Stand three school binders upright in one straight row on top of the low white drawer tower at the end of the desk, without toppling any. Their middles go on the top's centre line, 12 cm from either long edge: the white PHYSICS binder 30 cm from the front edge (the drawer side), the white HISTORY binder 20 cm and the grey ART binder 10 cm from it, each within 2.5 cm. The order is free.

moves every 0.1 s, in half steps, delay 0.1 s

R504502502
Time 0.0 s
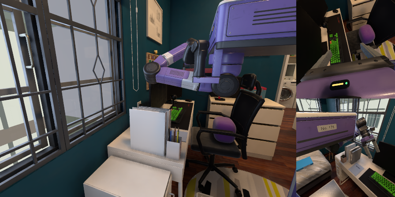C513 R592515523525576560593500462110e510507453

R504500502
R504492502e496496491
R504482502e495484488
R504474502e496476491
R504466502e496470491
R504458502e496462491
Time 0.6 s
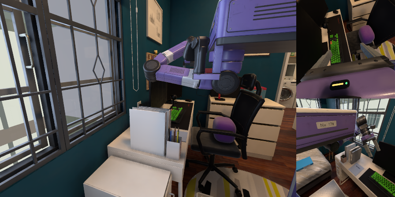C513 R592509523525576560593500462110e510500454

R502452501e496458491
R504446502e498454492
R504450502e498456492
R504454500e496460491
R504458500e497462489
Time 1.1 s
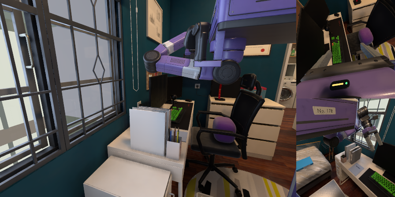C513 R592495523525576560593500462110e510486454

R504466502e495468488
R503466504e494470490
R504460502e496466491
R504462500e496466491
R504458502e497462489
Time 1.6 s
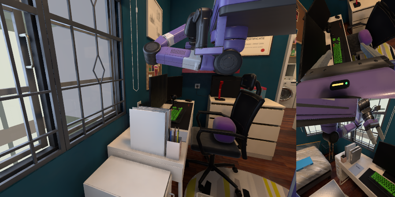C513 R592484523525576560593500462110e510475454

R504464502e495466488
R504464502e495468488
R504462502e496466491
R504460502e496466491
R504458502e496464491
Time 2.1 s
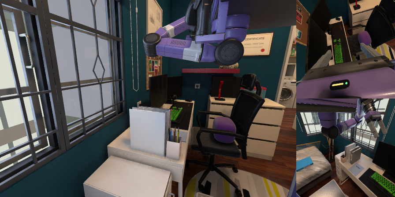C513 R592473523525576560593500462110e510464454

R504458502e495462488
R504458502e495462488
R504460502e495462488
R505458503e497462489
R505466503e497470489
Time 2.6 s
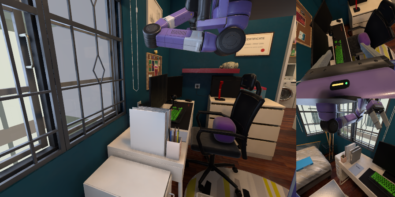C513 R591461523525576560593500462110e510451454

R504472502e494478490
R504476502e492478489
R504482502e493482487
R504492502
hold
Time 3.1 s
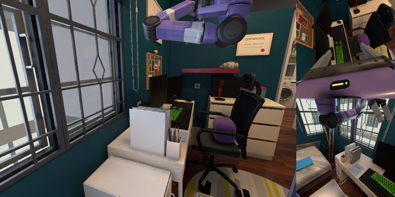C513 R592454523525576560593500462110e510445454

hold
hold
hold
hold
R501504503
R494510506499496502500
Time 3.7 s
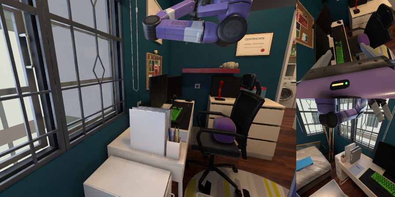C513 R591454523525576560593500462110e509445454

R483518511499492502500
R472526514498490504500e488514468
R459534517498488504500e486518458
R449542518498486504500e486520451
R438552518499482506500e486522447
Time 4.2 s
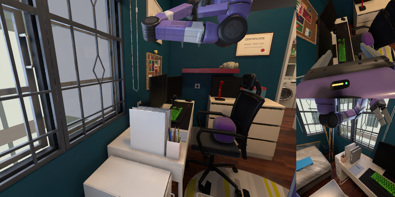C513 R583460526518577561596501471110e508447450

R428562515498480508500e486528442
R417570510496478507500e487534436
R410578503495476509500e485534426
R403586495494476511500e488534418
R398594483493476512500e490536413
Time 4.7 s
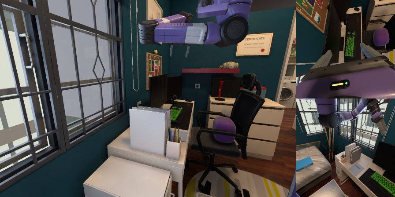C513 R557482529498580560599508492110e504456432

R395602471493474512500
R399606456493474512500e501542398
R402612442492476511500e508538393
R407614429490476510500e516540395
R417616418490478510500e524546393
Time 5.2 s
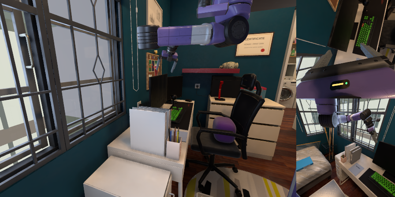C513 R528511515477583551597519514110e505468408

R431618408490480510500e531544392
R447618401488482509500
R461614395489484508500
R479610393490486506500
R493602391493484505500
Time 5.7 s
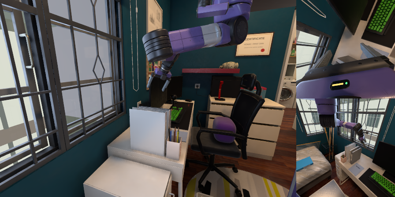C513 R514543487463585538592528527110e516481381

R502590399498482504500
R507572411504480502500
R504552425509478500500
R497534439513474500500
R487518448517470502500
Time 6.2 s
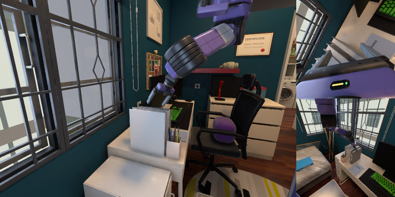C513 R513561464454582534584527547110e537492358

R478504452520468504500
R473496453524466506500
R470492454524466506500
R471486457522468505500e576506461
R475486459521472507500e572504468
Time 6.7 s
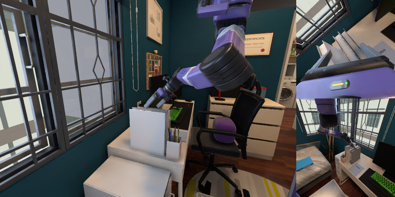C513 R505559451440572535564516575110e560499345

R478486461520474509500e572508473
R480484462519476508500
R485486465515478506500
R489488467513480505500
R490488472512484507500
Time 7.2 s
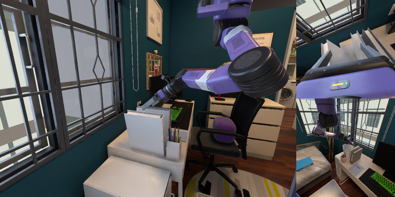C513 R499556440429563531544506589110e578502340

R492490477511488506500
R494492481509490505500
R497494485507492504500
R500496491504494502500
R502500496
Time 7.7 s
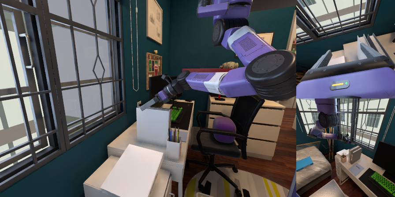C513 R497553435424558530536500593110e586504339

hold
R502500501
hold
hold
hold
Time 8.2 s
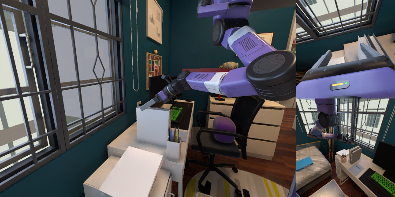C513 R497553434424558529536500593110e586504339

hold
R505502503
R507502504
hold
hold
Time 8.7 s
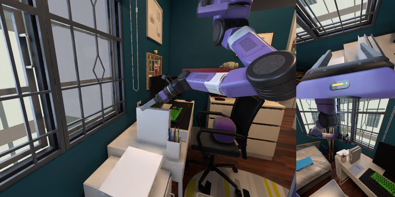C513 R497553435424558529536500593110e587505339

hold
hold
hold
hold
R499504477507498499500
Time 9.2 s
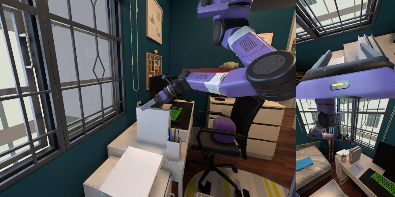C513 R497553435424558529536500593110e587505339

R497510451516494500460
R503518440526492498460
R508528443531492497460
R514534449534490496460
R519538453537490495474
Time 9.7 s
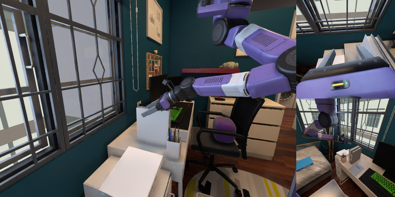C513 R498559420423552537528476593070e608500336

R521538457537490495500
R522538460537490495500
R523538462535490494500
R522540464534490496500
R524540465536490497500
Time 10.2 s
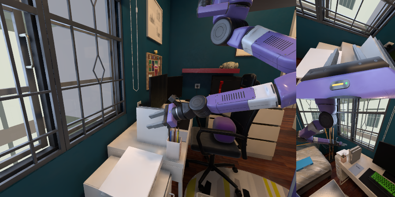C513 R503570409421541545517444581054e626504342

R524538465537490495500
R524540468535490494500
R523542469534490496500
R525542470536490497500e498520512
R526542473537490495500e490520510
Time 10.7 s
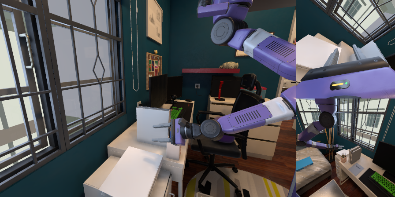C513 R508580400418530550508421561054e631509347

R525544475535490494500
R526544478535490494500
R526544478536490497500
R523546478536490497500e489540528
R521546482535490494500e492546536
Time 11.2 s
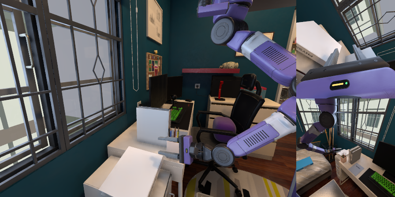C513 R515593392414514549499404526054e630518354

R520546484535490494500e486546538
R516548484535490494500e475546537
R510548485535490494500e468546535
R507546488534490496500e460544533
R505544491531490497500e456540531
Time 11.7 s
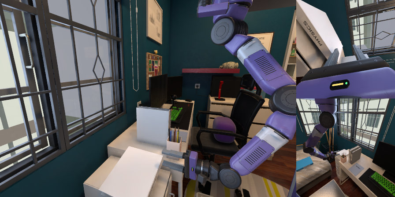C513 R519606388410503544493401492054e624531365

R503536495524492497500
R502526496517494498500
R501514498508496498500
hold
R502500501500500500500
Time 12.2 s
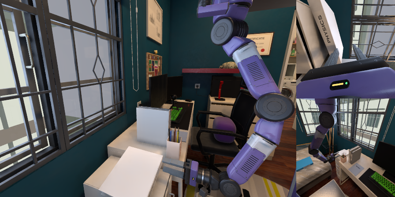C513 R519612386408499540491403478054e619536370

hold
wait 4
R502498501
hold
hold
R502500501
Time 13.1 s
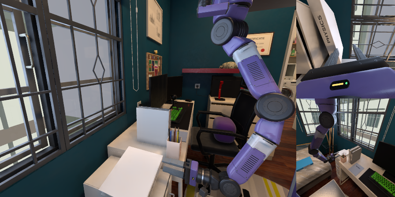C513 R519612386408499540491403478054e619536369

hold
R502504501
R502518501e494518499
R502534501e495534497
R502546501e491544500
R504550500e486546504
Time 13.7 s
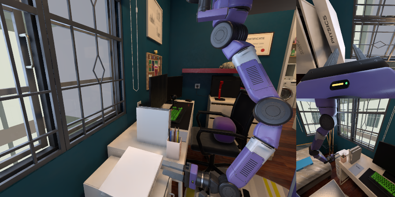C513 R519619386408499540491403478054e618543370

R504548502e489546503
R502536501e500538496
R502520501e507526492
hold
hold
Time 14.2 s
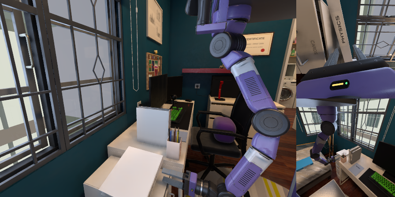C513 R519627386408499540492403478054e619551369

hold
hold
hold
R487502507
R475502512
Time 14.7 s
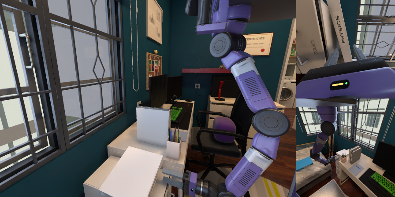C513 R518627387408499540492403478054e618551370

R472500514
R470500513
R468500517
R468502517
R472502514
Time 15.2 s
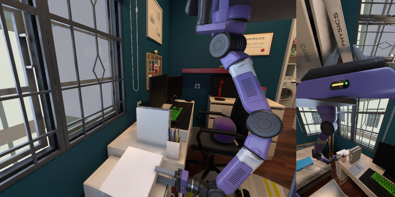C513 R508627391408499540492403477054e613554371

R472500514
R474500513
R478500511
R490500506
hold
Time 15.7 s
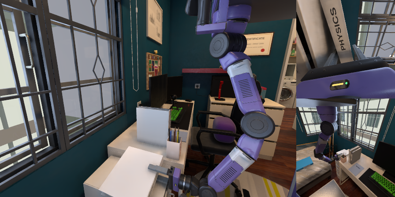C513 R502627394408499540492403477054e609555373

R502500501
R502500501500500500460
R502500501500500500460
R502500501500500500460
R502500501500500500460
R504500502500500500490
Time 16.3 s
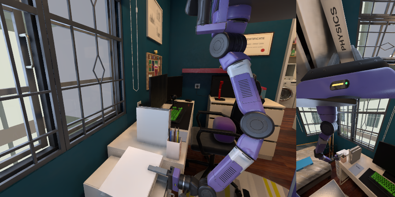C513 R502627393408499540491403477040e609555373

R504500502500500500490
R502498501500500500490
R502494501
R502488501
R504484502
R504484502
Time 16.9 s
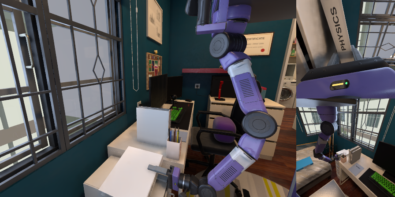C513 R502626394408501540489403478040e611554371

hold
R502490501
R502492501501500507500
hold
hold
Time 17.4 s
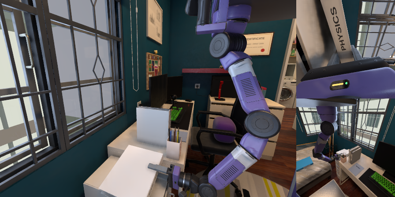C513 R502625394408500540490403477040e612553371

hold
hold
R502494501499500506500
hold
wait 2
R497492489497500505500
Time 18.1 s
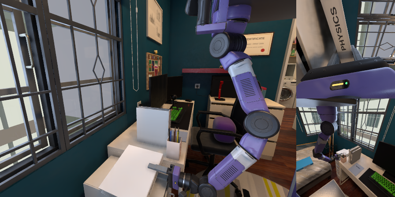C513 R502624394408499540491403478040e612553371

R493488476492498507500
R492486468485498510500
R491486466482498513500
R491490466479498514500
R494496469475496512500
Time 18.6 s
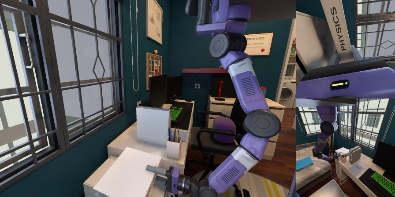C513 R499622385408499539497400492040e610552369

R494498474474496513500
R494498474474496515500
R494500478472498514500
R494496478473498513500
R494494478474498513500
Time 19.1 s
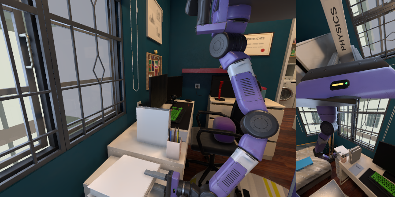C513 R497623378407501537507402518040e608553369

R494496478474498515500
R495496484472498514500
R496492486472498514500
R496488491474498515500e491494495
R495488497474498513500e493494496
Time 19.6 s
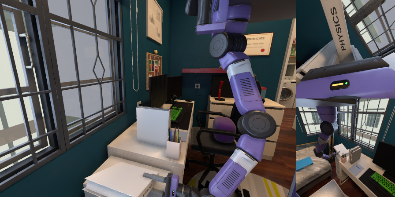C513 R494622373407500536516411543040e606553369

R497488501474500513500e498498504
R498486504474500515500e500500509
R500488509474500515500e504502509
R502486513474500515500e509502512
R507486517474500515500e513502514
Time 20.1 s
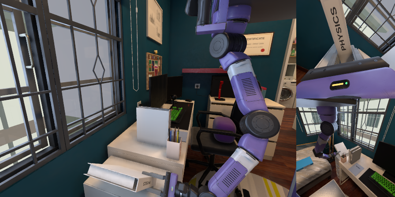C513 R494620374406501535524428565040e609553370

R509486521474500515500e516502516
R511486522474500515500e516502516
R510488524474500515500e516504518
R510488524474500515500e514506517
R510490524475500516500e513506518
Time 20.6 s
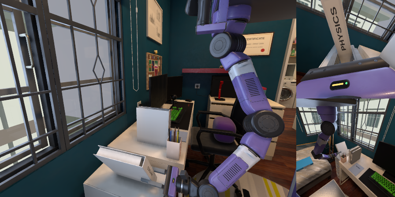C513 R495617379406501535529448580040e615554373

R512492525475500516500e511506522
R510492524474500513500e511506522
R509494525474500513500e511504522
R510496524474500515500e508506523
R510498524474500513500e508506523
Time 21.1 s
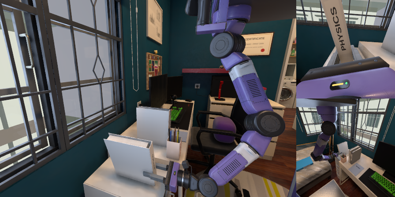C513 R498616386406500535534477591040e621556379

R510498524477500513500e506506522
R509498521480500512500e504506518
R509498516483500511500e503504515
R507500513488500509500e500504513
R503498511492500507500e496502507
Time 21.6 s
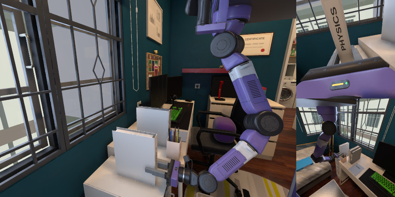C513 R500617391406500535535496594040e624557383

Re497502505
R504498502e495500504
Re493502505
hold
R501498503498500499535
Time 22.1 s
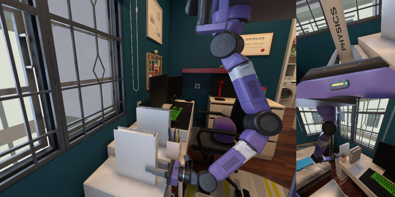C513 R500617391406500535535499594040e624558384

hold
hold
hold
hold
hold
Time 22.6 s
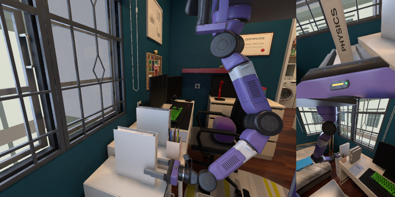C513 R500617392406501535535500594075e625558384

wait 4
R504502500
hold
hold
hold
R502496501
R502484501e492486502
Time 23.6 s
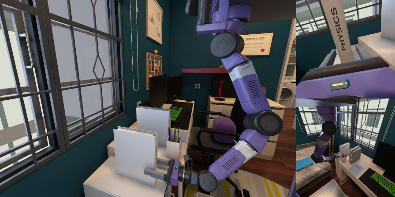C513 R500617392406501535535500594075e625557384

R504466502e492468502
R504454502e494456499
R502450501e496456495
R502454501e496458495
R504464502e489462499
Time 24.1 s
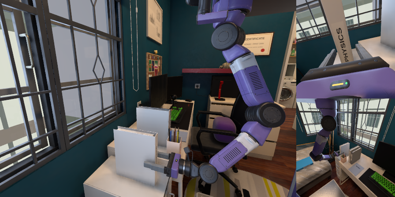C513 R500605392406501535535500594075e625546384

R504478502e486474501
hold
hold
hold
hold
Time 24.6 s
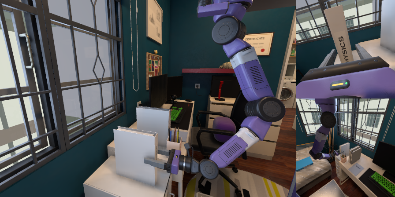C513 R500602392406501535535500594075e625543384

R496486503498500495500
R490472506496500486500
R487462507492502482500
R485454508491502479500
R484452509492500477500
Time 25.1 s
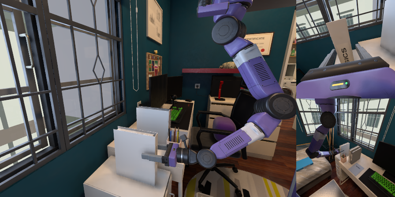C513 R497594393407515535535500594075e630536375

R485454508492500477500
R485454508491500479500
R485454508493500480500
R484456509494500478500
R482458508492500477500
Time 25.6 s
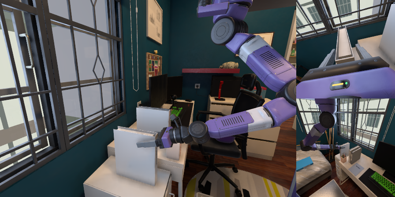C513 R491582395413536533535499594075e625519353

R482462508491500479500
R481468510493500480500
R478478511493500483500
R475490512494500485500
R479504509495500488500
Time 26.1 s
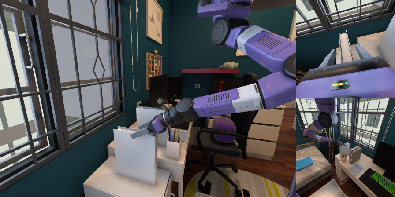C513 R485575397421554530535499594075e604500336

R483512507495500493500
R491518504497500496500
R501518503
hold
hold
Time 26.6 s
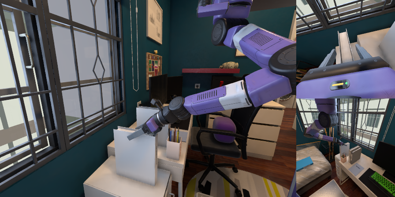C513 R482578398423557529535500594075e598500336

hold
R502502501500500500460
R502502501500500500460
R502500501500500500460
R504500502500500500460
R504500502500500500460
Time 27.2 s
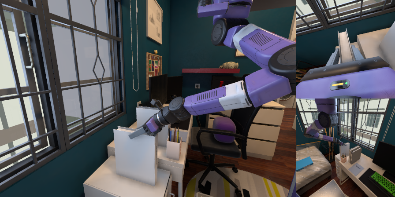C513 R482578398424558529535500594040e598500336

R504500502500500500490
R504500502500500500490
R504500502500500500490
R504494500e498498499
R504486500e496490495
R502476501
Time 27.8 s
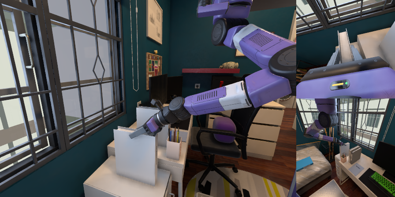C513 R482578398424558529535500594040e598500336

R501472503
R504476502
hold
R502494501501500503500
R502498501
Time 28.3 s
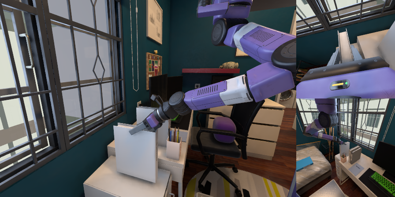C513 R482573398424558529535500594040e598497335

hold
R500496500500496500500
R491494500500486500500
R482494504501476503500
R476492503501470503500
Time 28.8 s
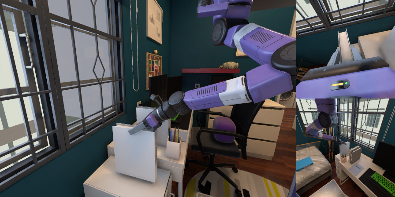C513 R480573398422558523528500596040e598502337

R474490502502466501500e488566539
R472490501502464501500e484572546
R473492504504464502500e479572552
R473490504501464503500e471568557
R473490504501464503500e464566562
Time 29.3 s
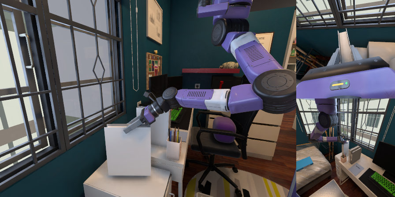C513 R472571398418558496495500600040e594522351

R473490504501464503500e458562564
R474490502502464501500e454556568
R476492503502464501500e452550572
R475492505501464503500e450544575
R475490505501464503500
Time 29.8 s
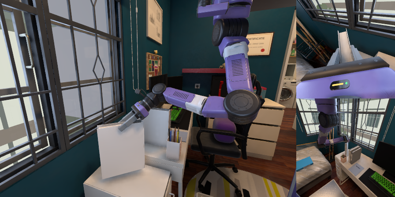C513 R465569398424558470464500593040e584535366

R478490504501464503500
R478492504501464503500
R478494506501464503500
R478492506499466502500
R478494506499466502500
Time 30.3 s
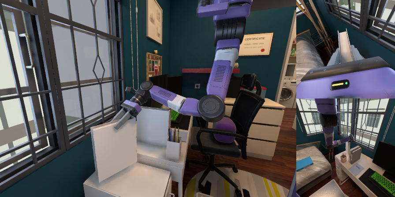C513 R457568399441558443431500572040e564541389

R478494506501464503500
R482498513501466503500
R484502516499466502500
R490512519499470502500
R494524519499478502500
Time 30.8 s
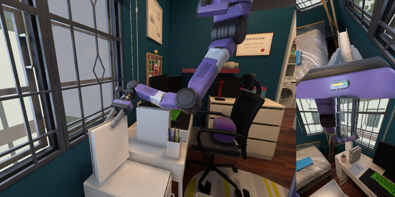C513 R451569401464558427410500544040e544534402

R500532513499486502500
R502534508500494500500
R503526504
R504518502
R502508501
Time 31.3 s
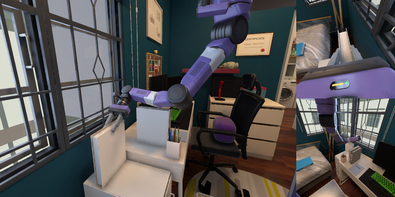C513 R451577403470558424407500536040e541533407

R504502502
hold
hold
R503502499500500500524
hold
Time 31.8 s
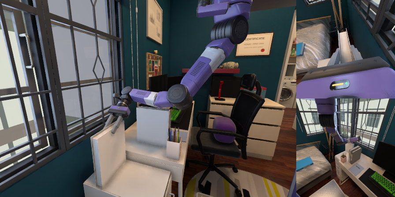C513 R451578403470558424407500536043e541533407

hold
R504500502
R506486506500502500500
R507462513500506500500
R511442522500512500500
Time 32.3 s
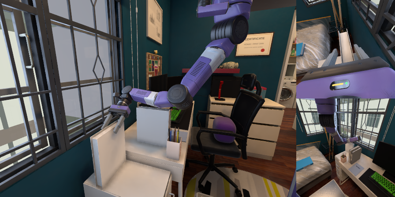C513 R451575404469558425408500538064e542534406

R517432532500520500500
R525438538500528500500
R533452540498534499500
R537468541497534501500e542518468
R541482543499534502500e547520468
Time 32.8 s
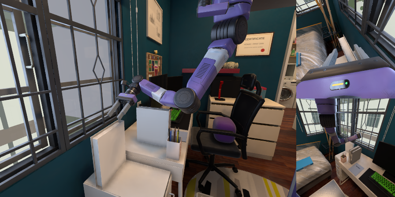C513 R458560414450558436421500561064e551538399

R543488542500536500500
R544488540498536499500
R544488540498534499477
R545490543500534500500
R545490543500536500500
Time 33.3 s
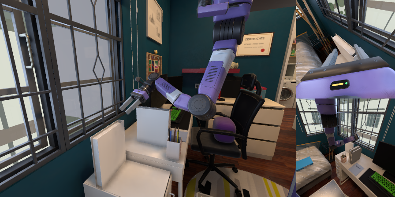C513 R469557426431558456447500585064e566543390

R546492541501536498500
R546492541501536498500
R548492542500536500500
R550494543500534500500
R550494543499534497500e512472448
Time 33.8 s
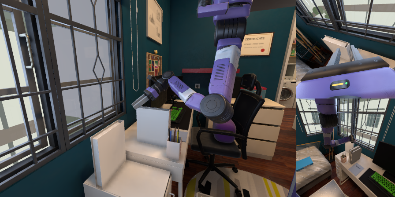C513 R481554436421557480475500597041e572539378

R549494545499536497500e511468447
R549496545501536498500e507464445
R551502544501536498500e505460444
R552506542500536500500e505456444
R550512538500536500500e505454446
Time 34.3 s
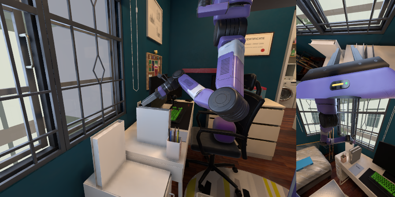C513 R496554449419558510513500599041e575529362

R546518536501534498500e503454449
R541520529501528498500
R533520523500522500500
R522514514500514500500
R511506506
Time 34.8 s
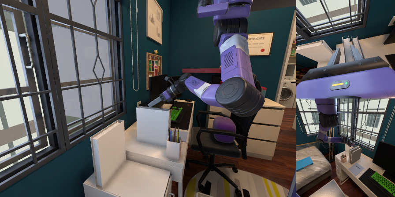C513 R505558455424559528535500594041e575521354

hold
hold
R502514501
R504528500
R504532500e513500498
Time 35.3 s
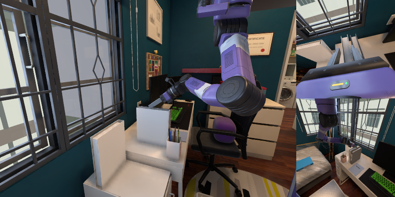C513 R505560456424559529536500593041e575521353

R503532499e513502498
R504532500e508500498
R504528502e505500498
R504516502
R502506501
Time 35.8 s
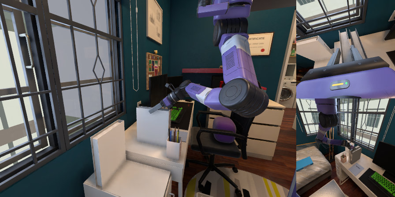C513 R506568455424559529536500593041e578522354

hold
R504500502500500500460
hold
hold
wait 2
R504492502
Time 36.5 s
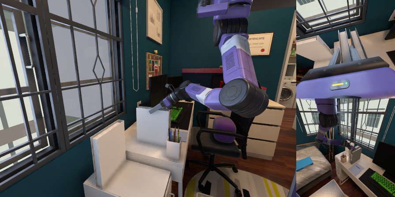C513 R506568455424559529536500593035e578523354

R504482502
R503472504
R503474504
R505482503
R504492502
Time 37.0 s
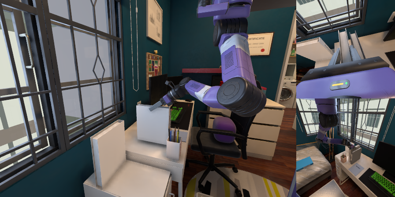C513 R506563456425559529536500593035e576521354

hold
hold
R496498491500490500500
R487496482500480500500e516522516
R480496473499472502500e521532525
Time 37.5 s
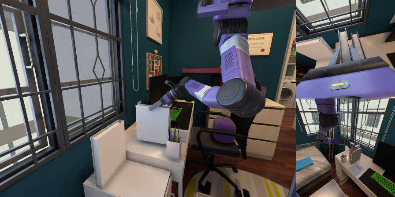C513 R504563454423560523529500596035e578524356

R480496466501468503500e520534531
R481496460502464501500e520534531
R485494456502462501500e518532535
R490494456499464502500e516530534
R494496453499464502500e517528532
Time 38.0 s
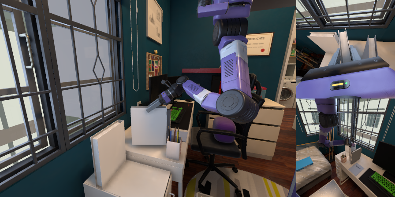C513 R499563443419559499498500600035e582533364

R494496449502464501500e516524529
R494494444502464501500e514522528
R489494440499462502500e512522529
R483496434499462502500e509520530
R475496432502464501500e506518531
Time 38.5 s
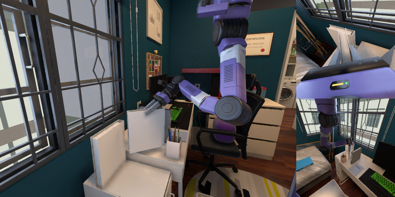C513 R495562426426559468460500592035e586541376

R470496429502464501500e502520535
R467496430499464502500e495520543
R463498430499464502500e488520551
R461500433499464502500e483520557
R460502435499464502500e476520562
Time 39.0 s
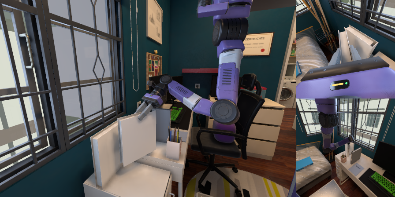C513 R484562405442559444431500572035e584547389

R463510442499464502500
R466518450500466500500
R472530467500468500500
R479540484501470503500
R488552501500474504500
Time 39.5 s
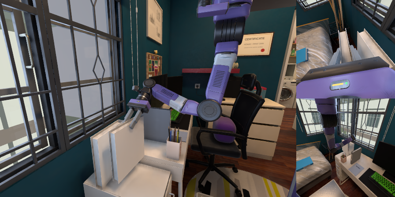C513 R475570393464559428411500545035e572548400

R496560512499480502500
R500554513500490500500
R501540507
R503524504500500500500
R504514502
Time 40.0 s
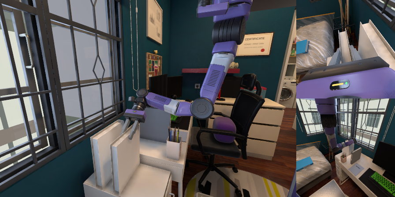C513 R474582395471559425407499536035e569548404

hold
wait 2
R502502501500500500524
hold
hold
R504502500
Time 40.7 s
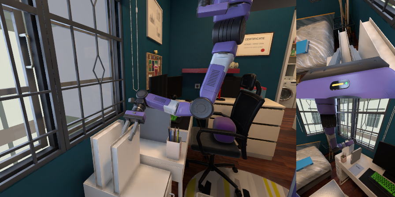C513 R474584395471559425407500536051e568547404

hold
hold
R503486506500502500500
R505462512500504500500
R507440524500510500500e505502503
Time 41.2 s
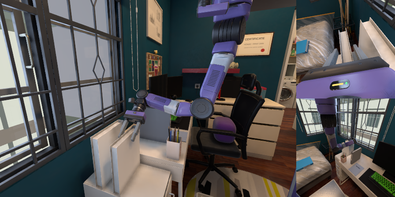C513 R474581395470559425407500537059e569548404

R511428538500520500500e518510517
R515434552500528500500e536518535
R517450557498532499500e550520543
R517470552498530499500
R517486544498526499500
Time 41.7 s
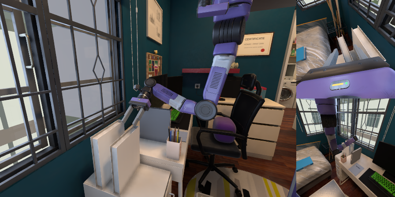C513 R477565408454560434418500557059e580552413

R513492539500524500500e564514576
R512492541501524503500e578508615
R522492548499528502500e588496623
R529494555497534501495
R530494557497536501500
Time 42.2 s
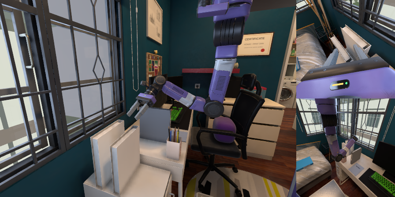C513 R481563420440561448435500576059e604553442

R532492558500536500500
R532490558500536500500
R533488557500536500500
R535488558500536500500
R534488559500536500500e538496475
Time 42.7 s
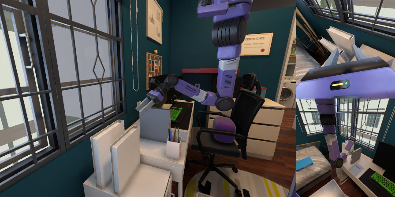C513 R489560435426561472465501594054e622548448

R534486559500536500500e528504453
R537486558501536498500e521506445
R539488558501536498500e517506443
R537492557500536500500e512506440
R535500553501534498500e503508431
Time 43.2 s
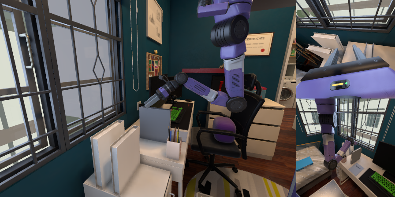C513 R499556451421561499499501600054e631548434

R534506550501532498500e494508419
R535512549501532498500e490506413
R533520548501532498500e489502415
R529522539500526500500e488498430
R521522528500518500500e490498447
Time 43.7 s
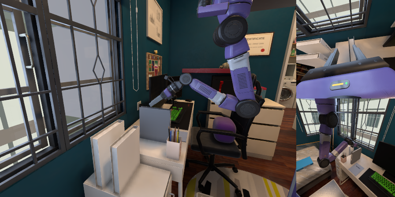C513 R507559464425562523530500596054e631549412

R514514517500512500500e491500470
hold
hold
R505514503500498500500e494500490
R506528501e494498478
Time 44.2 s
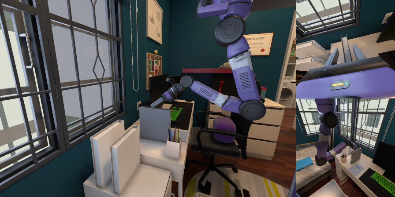C513 R509561466427562528536500593054e630548407

R506536501500498500500e494496474
R504538502e492496473
R504532502e492498477
R504526502e492498485
R504516502
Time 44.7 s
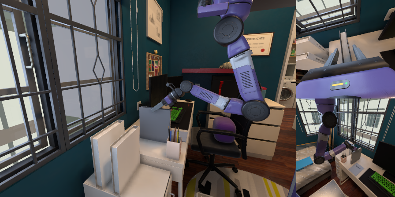C513 R510570466426562528535500594054e629547401

hold
hold
R504500502500500500460
R504500502500500500460
R504500502500500500460
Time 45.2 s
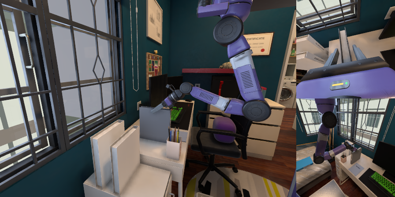C513 R510572466426562528535500594041e629547400

R504500502500500500469
hold
R504490502
R502480501e483504493
R501472503e479504489
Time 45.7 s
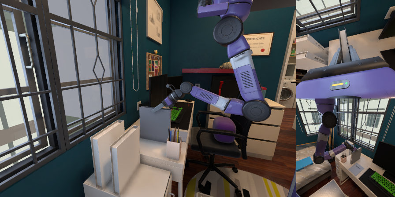C513 R510570466427563527535500594030e628547400

R501476503e484502491
R504482502e491502495
hold
hold
hold
R507498492499490502500
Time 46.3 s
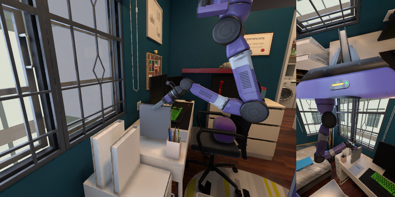C513 R510567467427562528535500594030e626548398

R511496483499480502500
R516494475502472501500
R518494471502466501500
R520496468500464500500
R520496468502464501500
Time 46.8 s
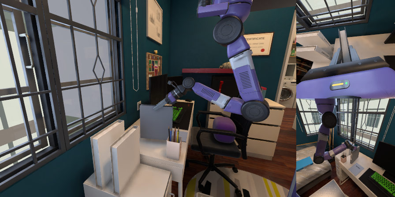C513 R513566460422562509511500599030e630547402

R520496468502464501500
R521496466500462500500
R519494465500462500500
R517496464502464501500
R513496464502464501500
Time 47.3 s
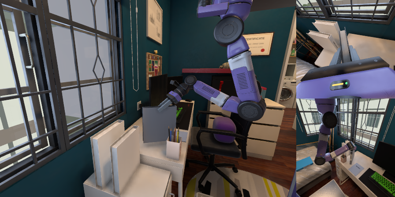C513 R518565450424562481476500597030e629549408

R509496462499462502500
R504496459499462502500
R497496455500464500500
R486494447500464500500
R476496439499462502500
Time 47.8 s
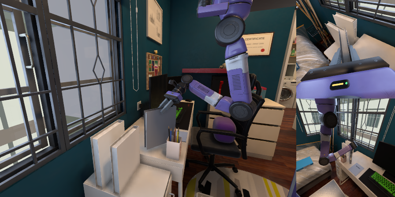C513 R518564438436562456443500582030e621552416

R465496426499464502500
R457496415500468500500
R454498409500470500500
R453500406499474502500
R459500403499478502500
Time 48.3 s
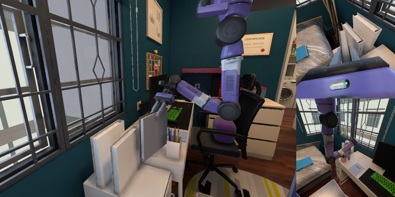C513 R507564417452562439421500562030e610554421

R467502402499482502500
R472508405499482502500
R479516413500482500500
R489528437500484500500
R499542463500486500500
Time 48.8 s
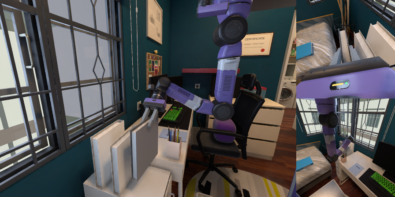C513 R497567391464562430411500545030e601555423

R507558488500488500500
R510568503500490500500
R510562507
R505544507
R504526505
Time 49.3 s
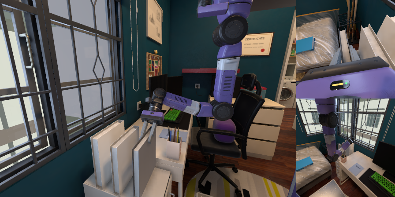C513 R498584386472562427406499535030e601555422

R503514504
hold
hold
R504500502500500500500
hold
R504502502500500500524
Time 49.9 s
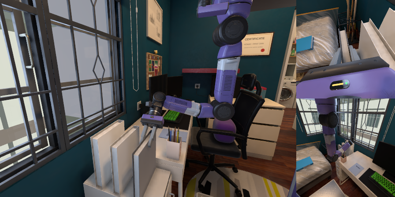C513 R498587386472562427407500536030e601555422

hold
hold
hold
R502498501
R504478505
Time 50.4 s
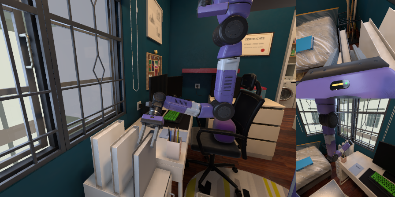C513 R498587386472562427407500536054e601555422

R506454510
R508436518
R510424524
R512420536
R516424545
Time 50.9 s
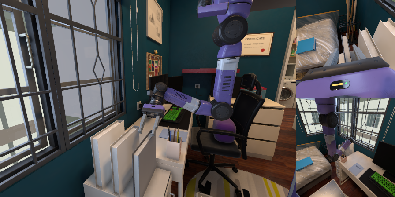C513 R500569392471562427407500536054e598555423

R518428546
R517432539
R515446531
R514462521
R509482512
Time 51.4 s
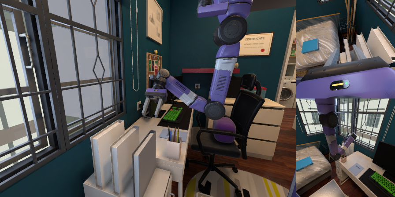C513 R504553401472562427407500536054e592554426

R504494505
hold
hold
hold
hold
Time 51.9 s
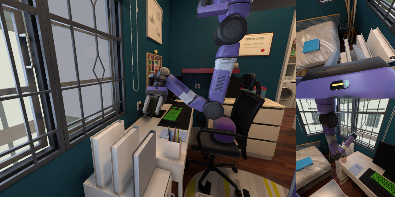C513 R504552402472562427407500536054e592554426

hold
hold
hold
hold
hold
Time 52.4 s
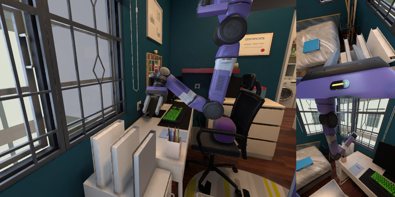C513 R504552402472562427407500536054e592554426

done
